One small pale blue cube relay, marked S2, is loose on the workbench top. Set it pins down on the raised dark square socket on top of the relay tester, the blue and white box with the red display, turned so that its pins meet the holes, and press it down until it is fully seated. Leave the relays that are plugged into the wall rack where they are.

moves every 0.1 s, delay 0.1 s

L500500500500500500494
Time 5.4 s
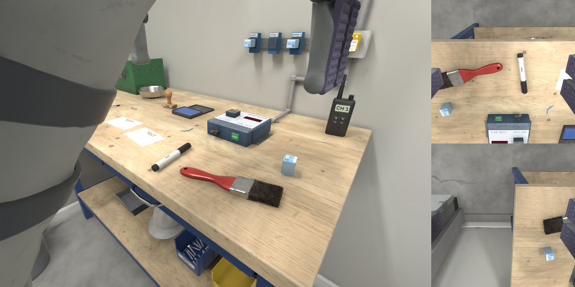C527 R530506274500600500423500564120e561477221 L464506330500600500423500564120e492479277

L506502501500496499500
L515506504499491498482
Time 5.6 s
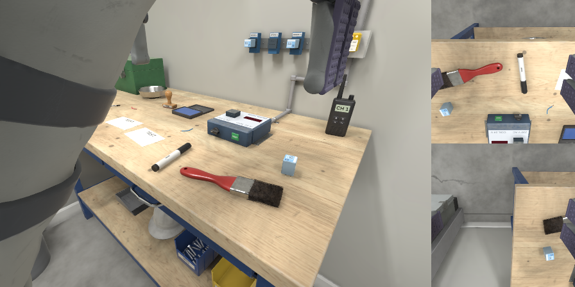C527 R530506274500600500423500564120e561477221 L464506330500600500423500564120e492479277

L528512507497482497500
L539517510496475495470
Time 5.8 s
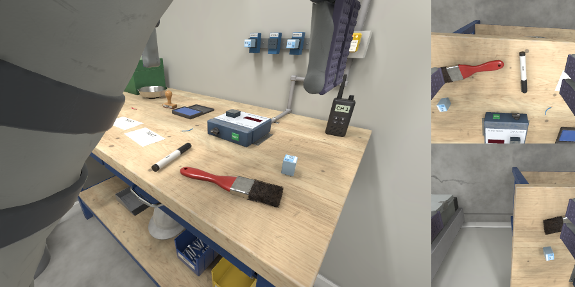C527 R530506274500600500423500564120e561477221 L468507331502600499418502558112e493480277

L547521512494469493500e513512508
L551522513492467491492e508509507
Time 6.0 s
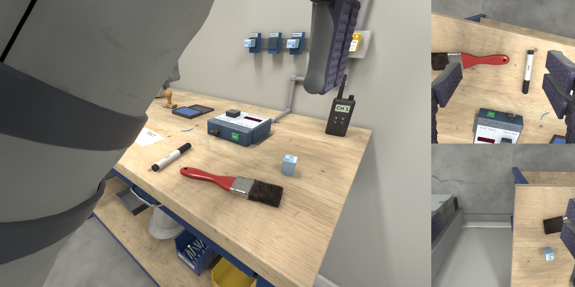C527 R530506274500600500423500564120e561477221 L476511333505600497409506541088e496483279

L552523513490466490500e504507507
L552525513489466490500e501504507
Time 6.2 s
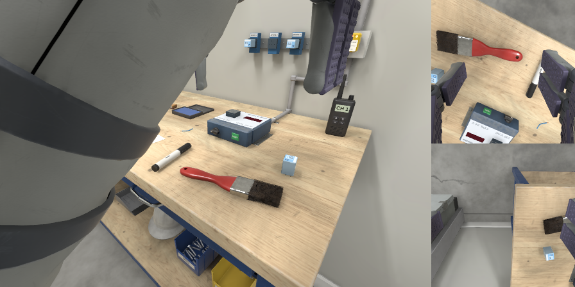C527 R530506274500600500423500564120e561477221 L486516336512599493403513519080e498485280

L551525513487467490500e497501508
L550525513486468490500e494499509
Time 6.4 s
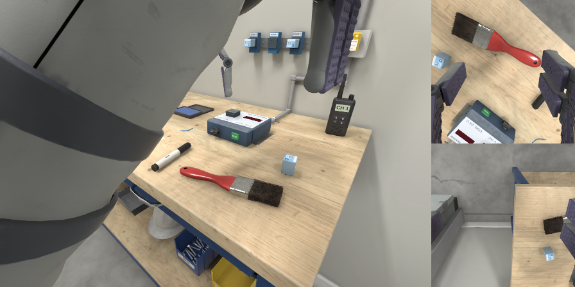C527 R530506274500600500423500564120e560477221 L496520338520597488402519495080e498486282

L549526513484468490500e492499512
L549527512483469491500e492501514
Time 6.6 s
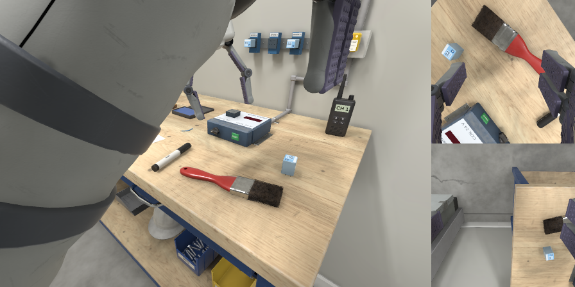C527 R530506274500600500423500564120e561477221 L506526341528594484407523472080e498486284

L548528511481469491500
L546530511479470491500e499511520
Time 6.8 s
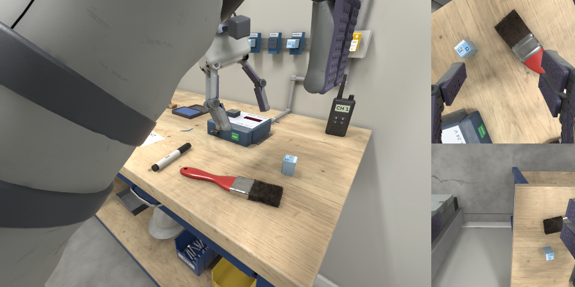C527 R530506274500600500423500564120e561477221 L515531343537590479416523451080e496486287

L544532511478471492500e499513523
L541532511477474493500
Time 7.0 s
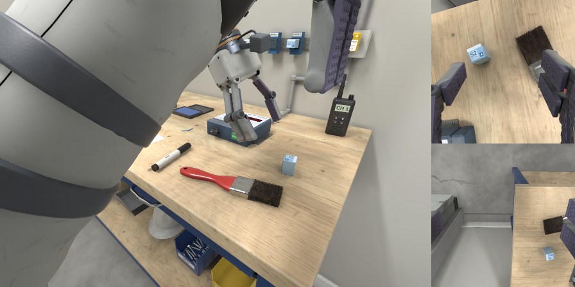C527 R530506274500600500423500564120e560477221 L524537345547585474429518432080e496489291

L535529509479478494500
L527524508483482494500
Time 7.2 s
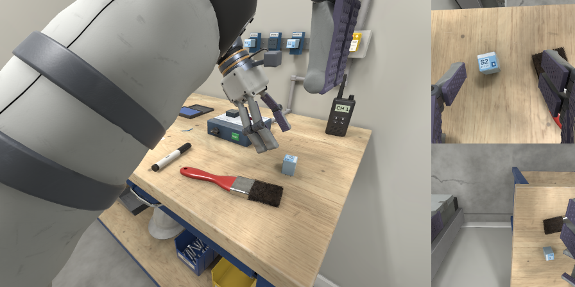C527 R530506274500600500423500564120e561477221 L532543347554578470442509419080e496492296

L517515505490489496500
L507507502496494498500
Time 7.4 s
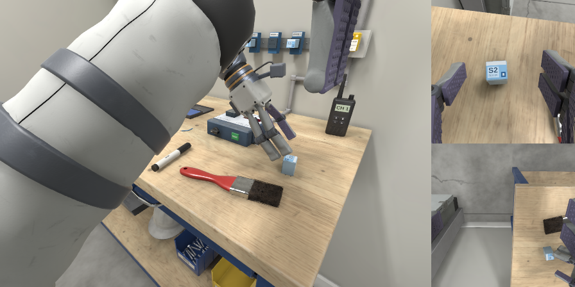C527 R530506274500600500423500564120e560477221 L537548348560573468452501412080e496496299

L502501501
hold
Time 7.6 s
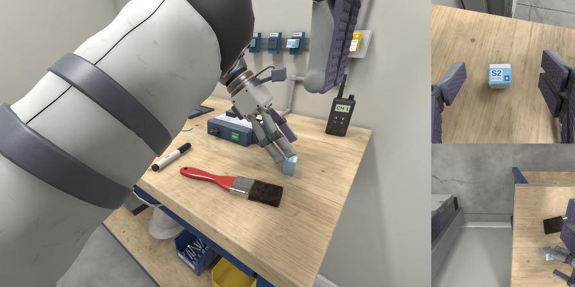C527 R530506274500600500423500564120e560477221 L538549348561572468454500411080e497497300

hold
L502510500500501499466
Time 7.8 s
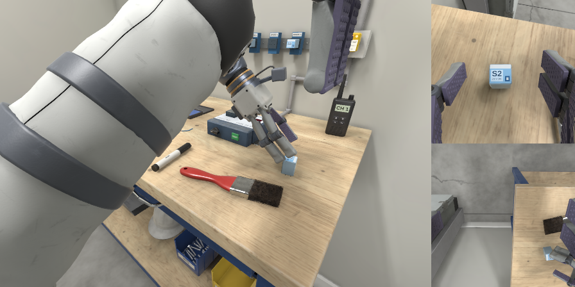C527 R530506274500600500423500564120e560477221 L538549348562572468454500411080e497496300

L504519500
L505525500
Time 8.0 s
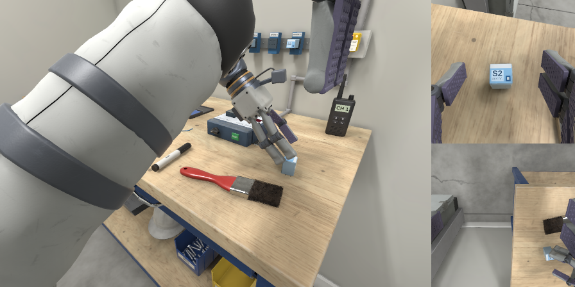C527 R530506274500600500423500564120e561477221 L539551348562572468454500411080e497497300

L505522501
L503514500
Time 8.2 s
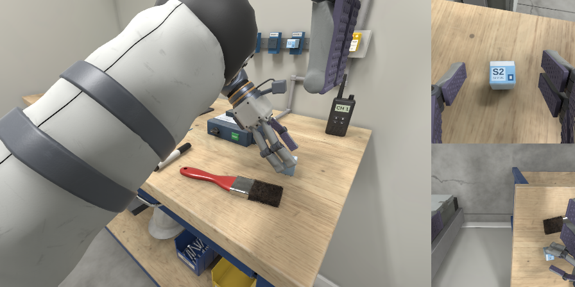C527 R530506274500600500423500564120e560477221 L540556348562571468454500411078e498499301

L501506500
L500501500
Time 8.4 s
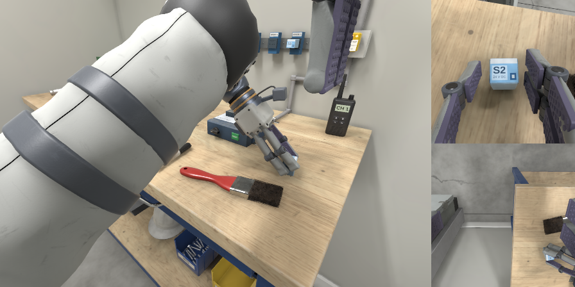C527 R530506274500600500423500564120e560477221 L540558348562571468454500411045e498500302

L500500500500500500460
L500500500500500500460
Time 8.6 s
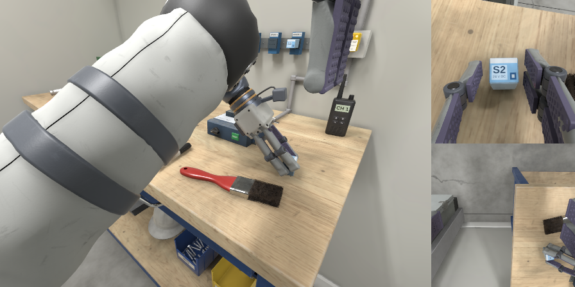C527 R530506274500600500423500564120e561477221 L540558348562572468454500411043e498500302

L500500500500500500465
hold
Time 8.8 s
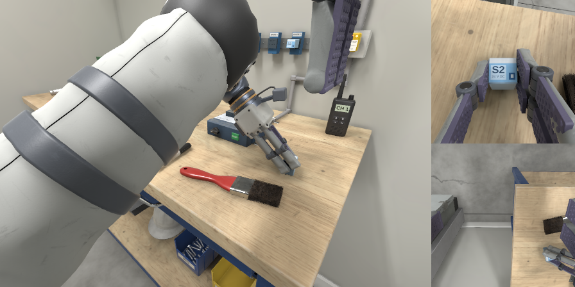C527 R530506274500600500423500564120e561477221 L540558348562571468454500411028e498500302

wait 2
L499492502500498500500e502499497
L498482504500494500500
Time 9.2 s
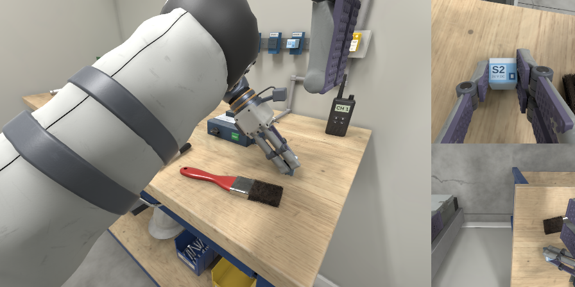C527 R530506274500600500423500564120e561477221 L540558348562571468454500411028e498500302

L495469508500486500500
L491462513500478500500
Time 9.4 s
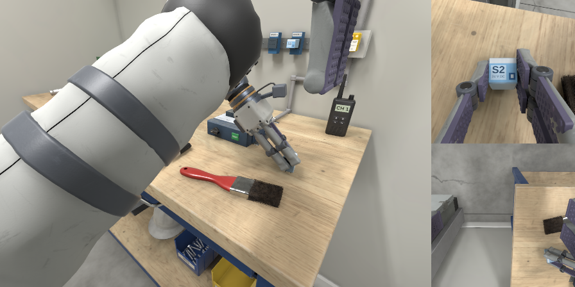C527 R530506274500600500423500564120e560477221 L540555349563572470456500410028e499499301

L485460523500473500500
L479465531500470500500
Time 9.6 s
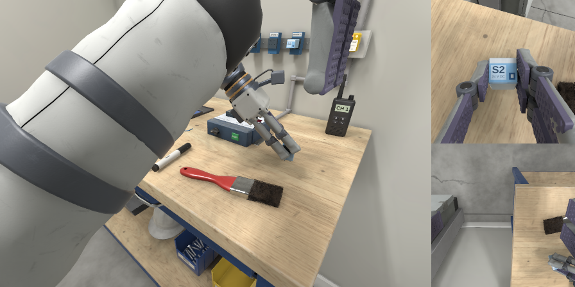C527 R530506274500600500423500564120e561477221 L538548352567572479469500405028e497495297

L473477539500469500500e494491495
L469487544500469500500
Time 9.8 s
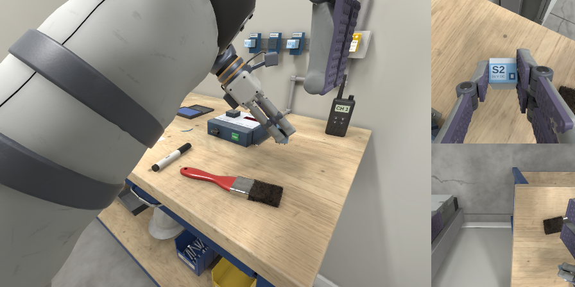C527 R530506274500600500423500564120e561477221 L534541357569572492489500401028e495491295

L468496546501469500500
L467500547501469500500
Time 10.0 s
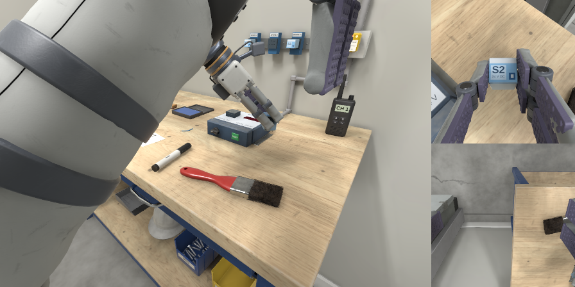C527 R530506274500600500423500564120e561477221 L529538366569572507510500400028e494490295

L467501547501468500500e501505506
L467501546500468501500e502508508
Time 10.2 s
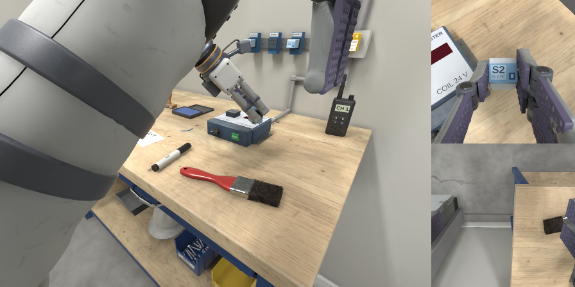C527 R530506274500600500423500564120e561477221 L522537375567571521530500405028e493490296

L467502545501469501500e503510509
L469502542501472500500e502511511
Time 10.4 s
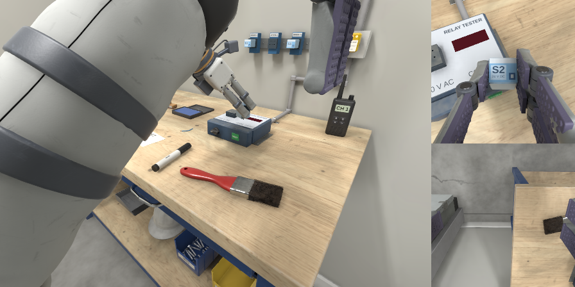C527 R530506274500600500423500564120e561477221 L516537384561572534550499413028e493491298

L475501534501477500500
L482501525501483500500
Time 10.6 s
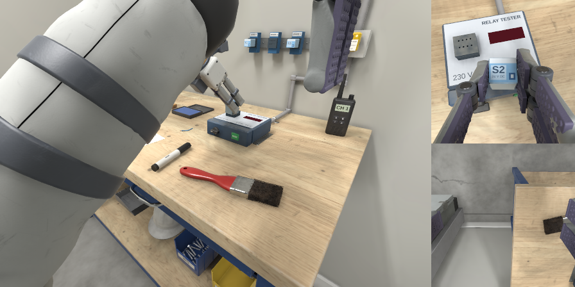C527 R530506274500600500423500564120e560477221 L509538392553572545565500424028e493493300

L491502514501490501500
hold
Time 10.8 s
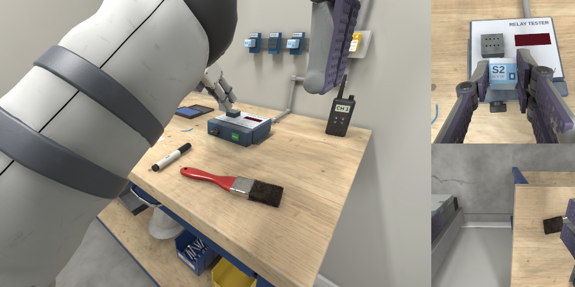C527 R530506274500600500423500564120e561477221 L505538398547572552574500433028e493495302

L500500501
hold
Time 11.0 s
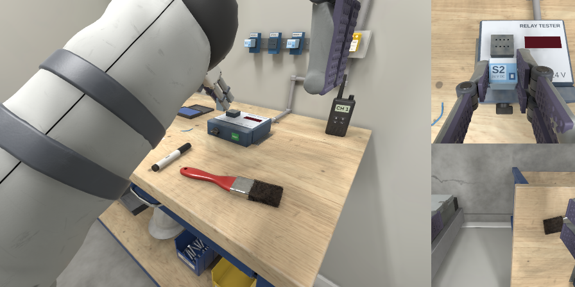C527 R530506274500600500423500564120e561477221 L505538399544572554577500436028e494495302

hold
L506501506
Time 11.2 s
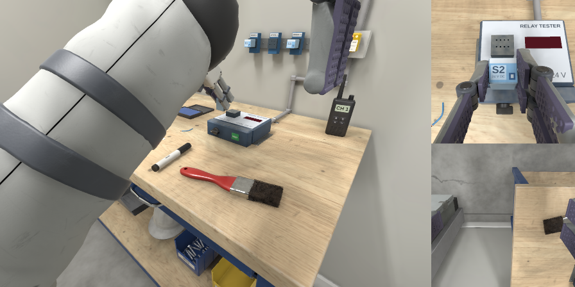C527 R530506274500600500423500564120e561477221 L504538399544572554577501436028e494495302

L512501513
L517501520
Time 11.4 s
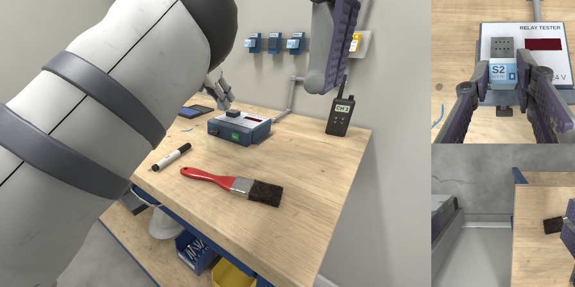C527 R530506274500600500423500564120e561477221 L506538400544572554577500436028e494496303

L517502523500500499500
L516505521
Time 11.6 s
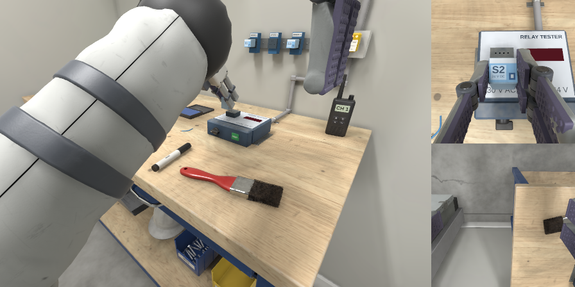C527 R530506274500600500423500564120e561477221 L509538404544572553577500436028e493498306

L513508517
L508509510
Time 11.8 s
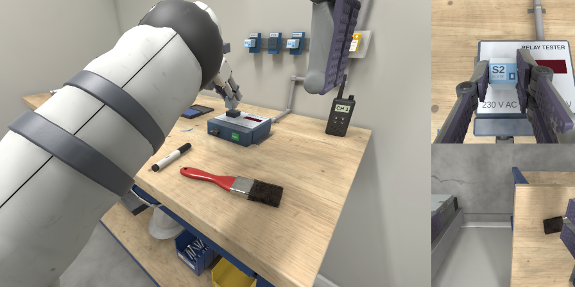C527 R530506274500600500423500564120e561477221 L512539409544572553577500436028e491502310

L503509504
hold
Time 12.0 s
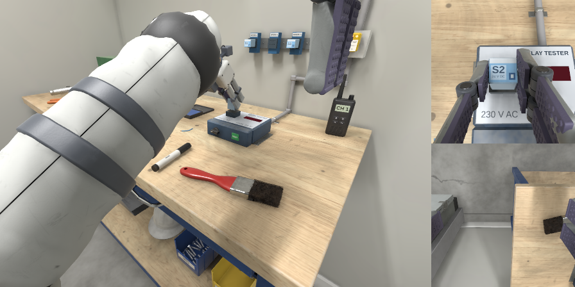C527 R530506274500600500423500564120e561477221 L514541410545572553577500436028e490504312

hold
hold
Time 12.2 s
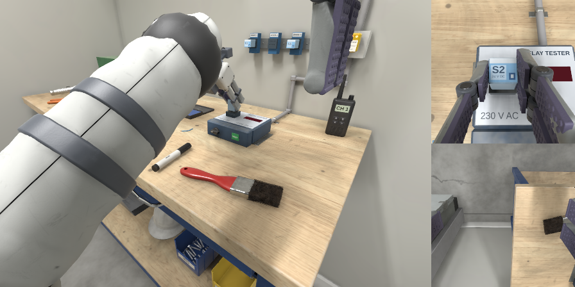C527 R530506274500600500423500564120e561477221 L514542410545571554577500436028e490504312

hold
L500502499
hold
L501502498
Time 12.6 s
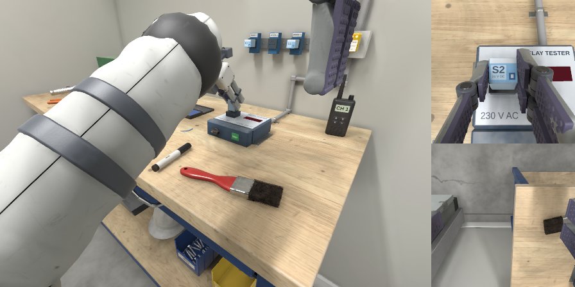C527 R530506274500600500423500564120e561477221 L514542410545571554577500436028e491504312

L501502498
L499502500
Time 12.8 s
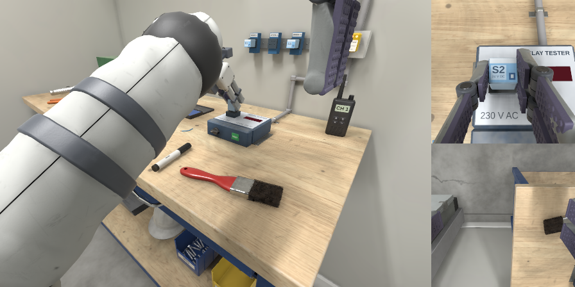C527 R530506274500600500423500564120e561477221 L514542410545571554577500436028e491504312

L497502502
L499502501
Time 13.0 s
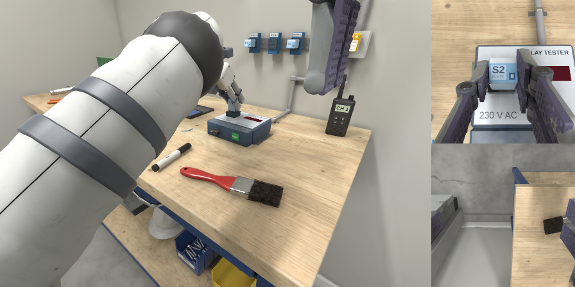C527 R530506274500600500423500564120e561477221 L514542410545571554577500436028e491504312

L502502499
L501502500
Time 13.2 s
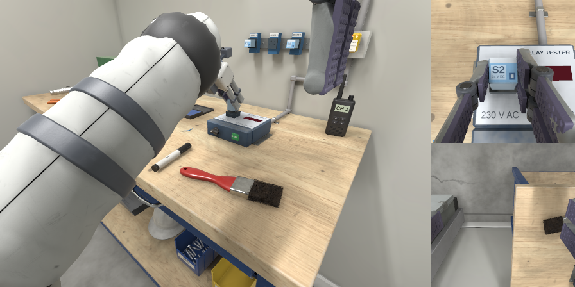C527 R530506274500600500423500564120e561477221 L513542410545571554577500436028e490504312

L499502502
L500502501
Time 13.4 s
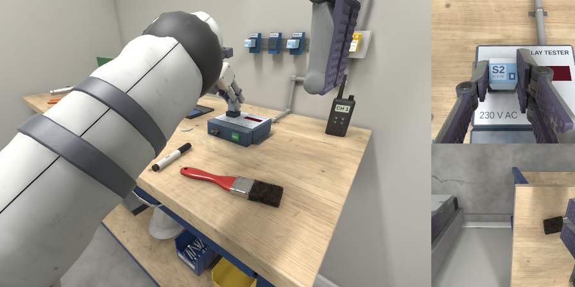C527 R530506274500600500423500564120e561477221 L514542410545571554577500436028e491504312

L502502499
L501502500
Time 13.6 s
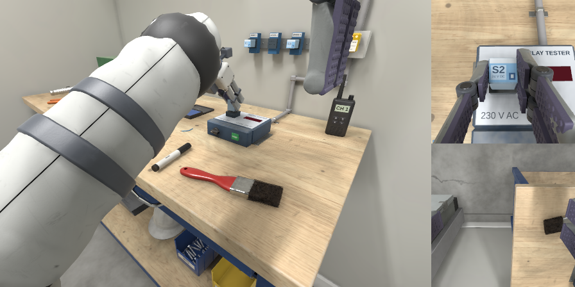C527 R530506274500600500423500564120e561477221 L514542410545572554577500436028e490504312

L499500501
L499501501
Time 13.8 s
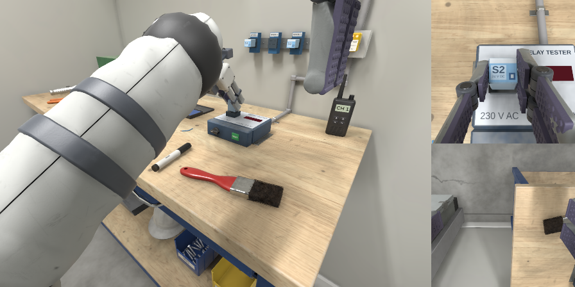C527 R530506274500600500423500564120e561477221 L514542410544572554577500436028e491504312

L500501499
hold
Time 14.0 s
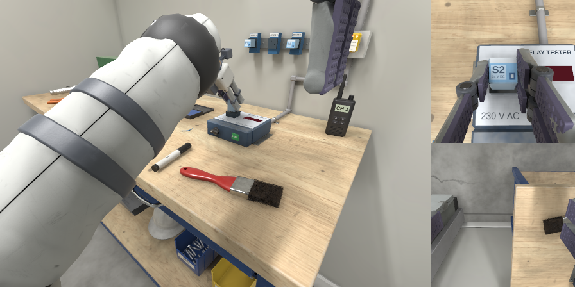C527 R530506274500600500423500564120e561477221 L513542411545572553577500436028e490505312

hold
hold
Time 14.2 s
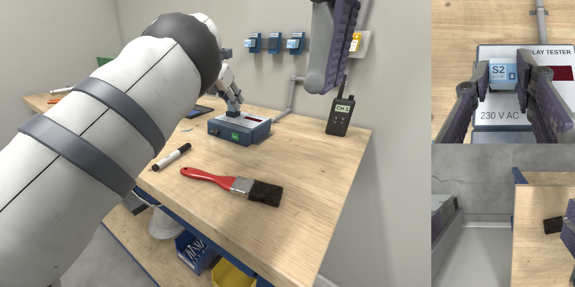C527 R530506274500600500423500564120e561477221 L514543410545571554577500436028e490504312

L500502500
L500504500
L500506500499500501500
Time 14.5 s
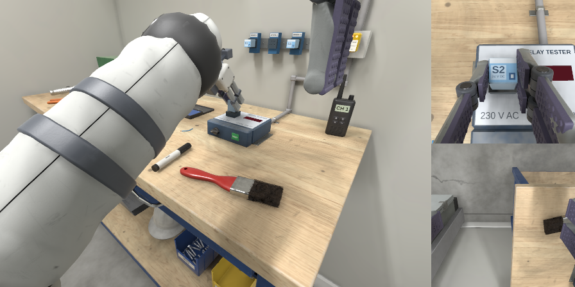C527 R530506274500600500423500564120e561477221 L514543410545571554577500436028e490504312

L501507500498500501500
L501509500
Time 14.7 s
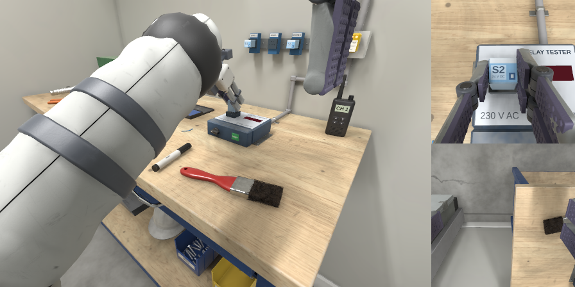C527 R530506274500600500423500564120e561477221 L514543411545571554577500436028e491504312

L500511500
L500512500497500501500
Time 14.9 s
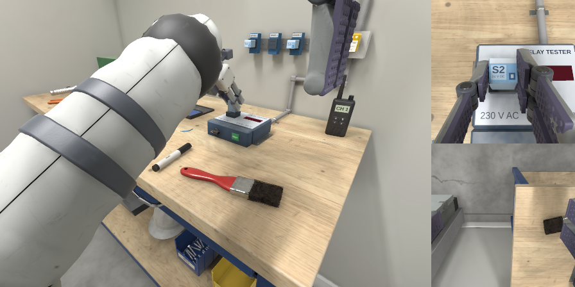C527 R530506274500600500423500564120e561478221 L514543411545571554577500436028e490505312

L501514500
L501516501
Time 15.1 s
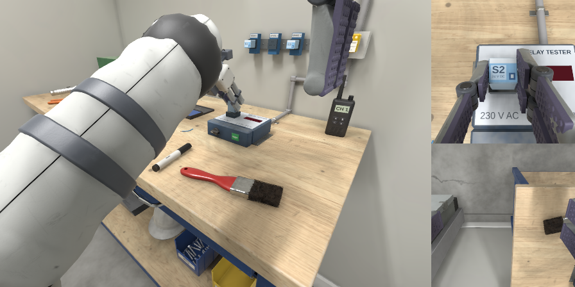C527 R530506274500600500423500564120e561478221 L514543411545571554577500436028e490505312

L501517501496500501500
L501518500
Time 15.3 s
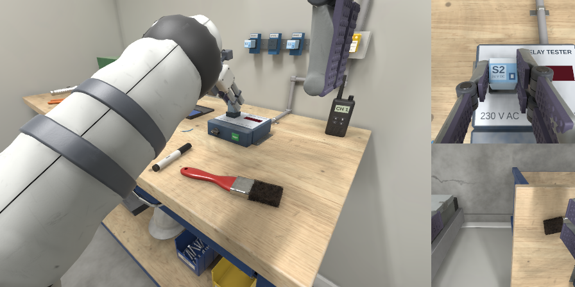C527 R530506274500600500423500564120e561478222 L514543411545571554577500436028e491505313

L501520500495500502500
L501522500
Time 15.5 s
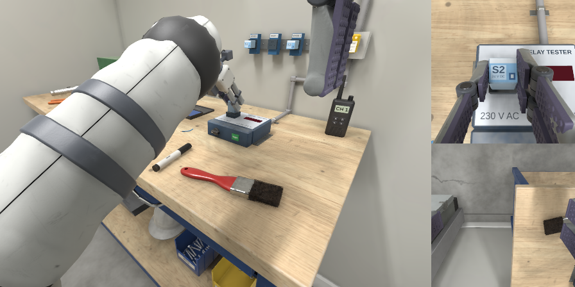C527 R530506274500600500423500564120e561478222 L514543411545571554577500436028e490505313

R501501503 L501502502500500500500
hold
hold
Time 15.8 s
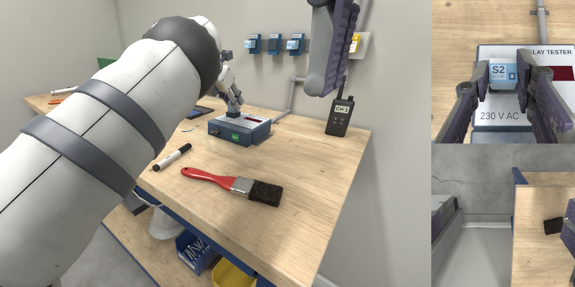C527 R530506274500600500423500564120e561478222 L514543411545571554577500436028e490505313

R499498500
hold
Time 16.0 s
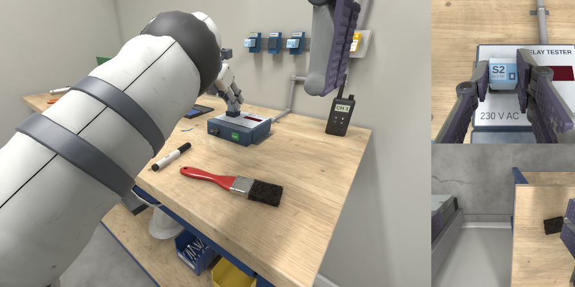C527 R530506274500600500423500564120e561478221 L514543410545571554577500436028e490504312

hold
L500500501
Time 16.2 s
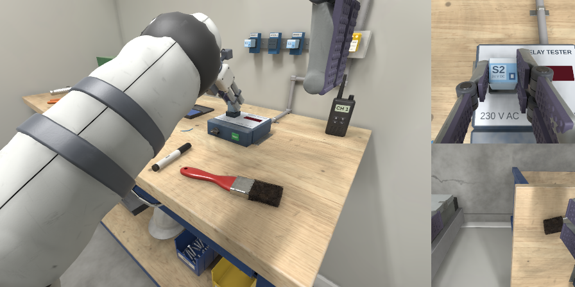C527 R530506274500600500423500564120e561478221 L514543411545571554577500436028e490504312

L500499501
L500499500
hold
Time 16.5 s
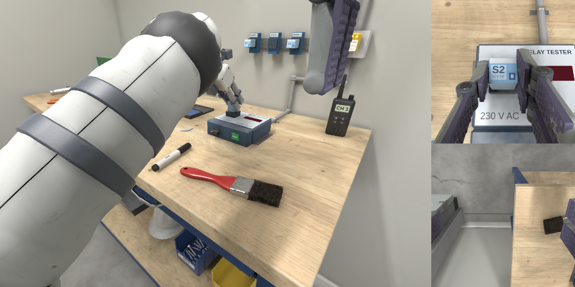C527 R530506274500600500423500564120e561477221 L514543410545571554577500436028e490504312

hold
L500499500500500500522
hold
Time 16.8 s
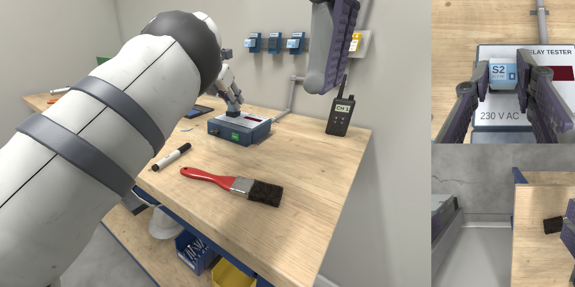C527 R530506274500600500423500564120e561477221 L514543410545571554577500436028e490504312

hold
hold
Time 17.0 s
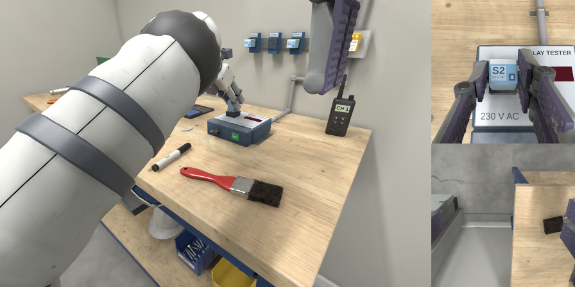C527 R530506274500600500423500564120e561477221 L514542410545571554577500436039e490504312

hold
hold
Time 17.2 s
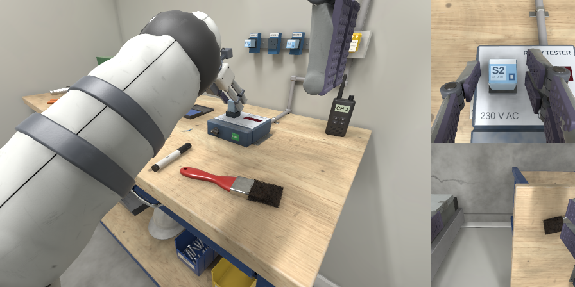C527 R530506274500600500423500564120e561477221 L514542410545571554577500436050e490504312

L499499500
L499492499
L497484497
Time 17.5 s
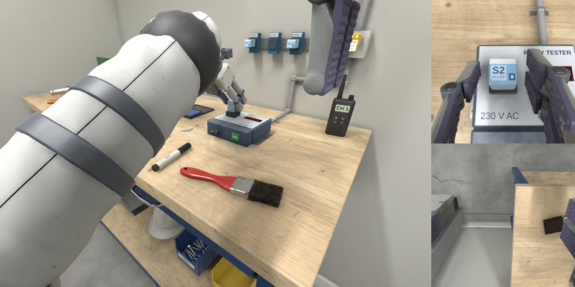C527 R530506274500600500423500564120e561477221 L514542410545571554577500436050e490504312

L495473491
L493467483
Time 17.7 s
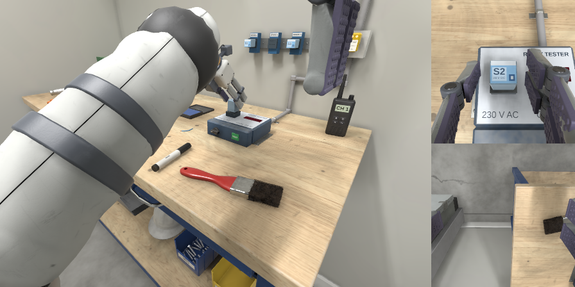C527 R530506274500600500423500564120e561477221 L513539410545571554577500436050e489503311

L491467474
L489473469e509478472
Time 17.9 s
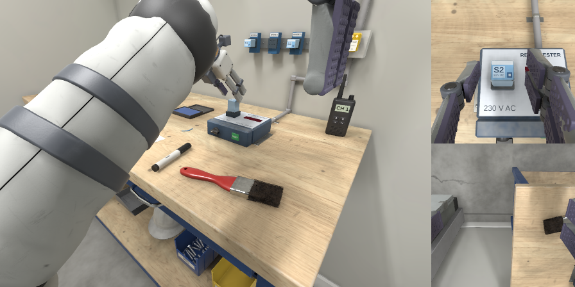C527 R530506274500600500423500564120e561477221 L512533407545571554577500436050e489499309

L491481472
L493488479
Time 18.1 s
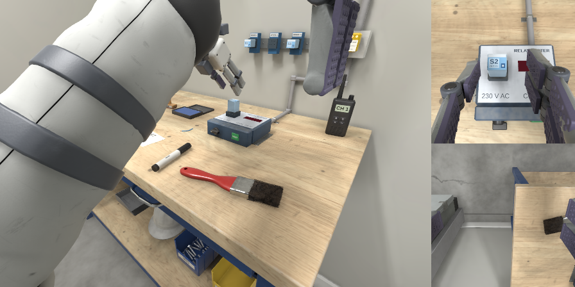C527 R530506274500600500423500564120e561477221 L510527401545571555577500436050e491494303

L496494488
hold
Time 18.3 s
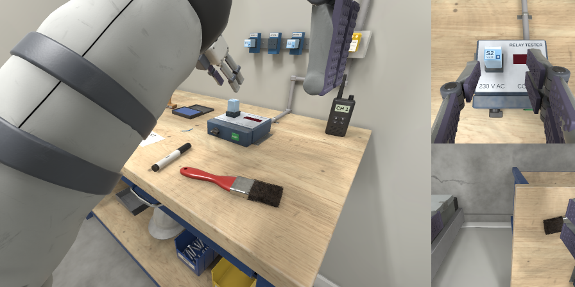C527 R530506274500600500423500564120e561478221 L508524397545571555577500436050e492491299

hold
hold
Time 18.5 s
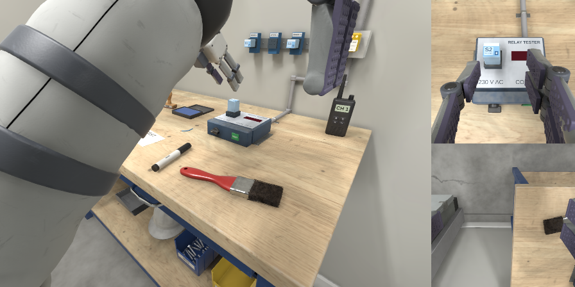C527 R530506274500600500423500564120e561477221 L508523395545571554577500436050e492490298

hold
hold
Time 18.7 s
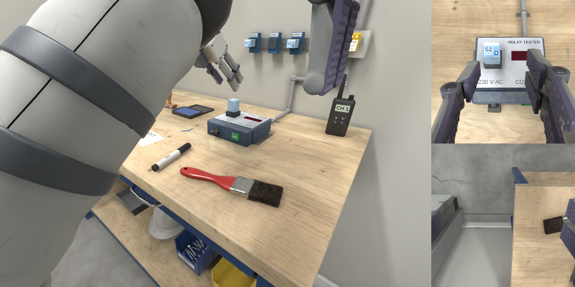C527 R530506274500600500423500564120e561477221 L508523395545571554577500436050e492490298

hold
hold
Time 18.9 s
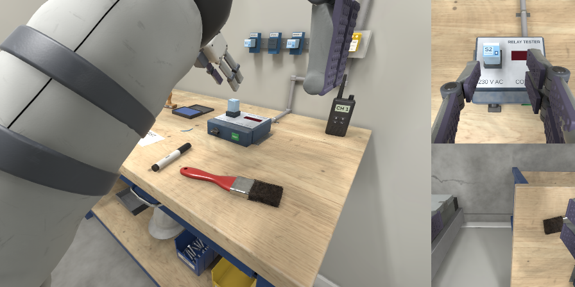C527 R530506274500600500423500564120e561477221 L508523395545571554577500436050e492490298

hold
hold
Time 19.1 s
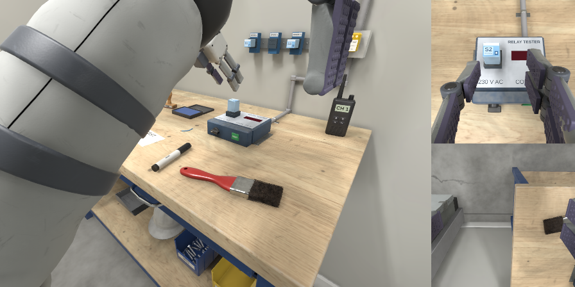C527 R530506274500600500423500564120e561477221 L508524395545571554577500436050e492490298

hold
hold
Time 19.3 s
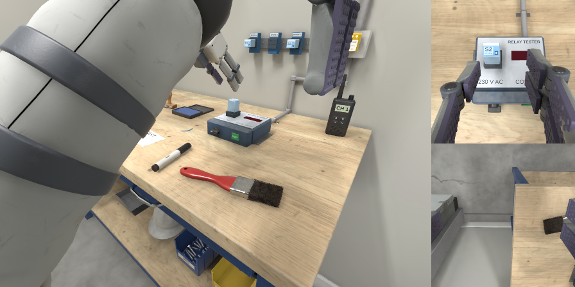C527 R530506274500600500423500564120e561477221 L508524395545571554577500436050e492490298

hold
hold
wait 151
done
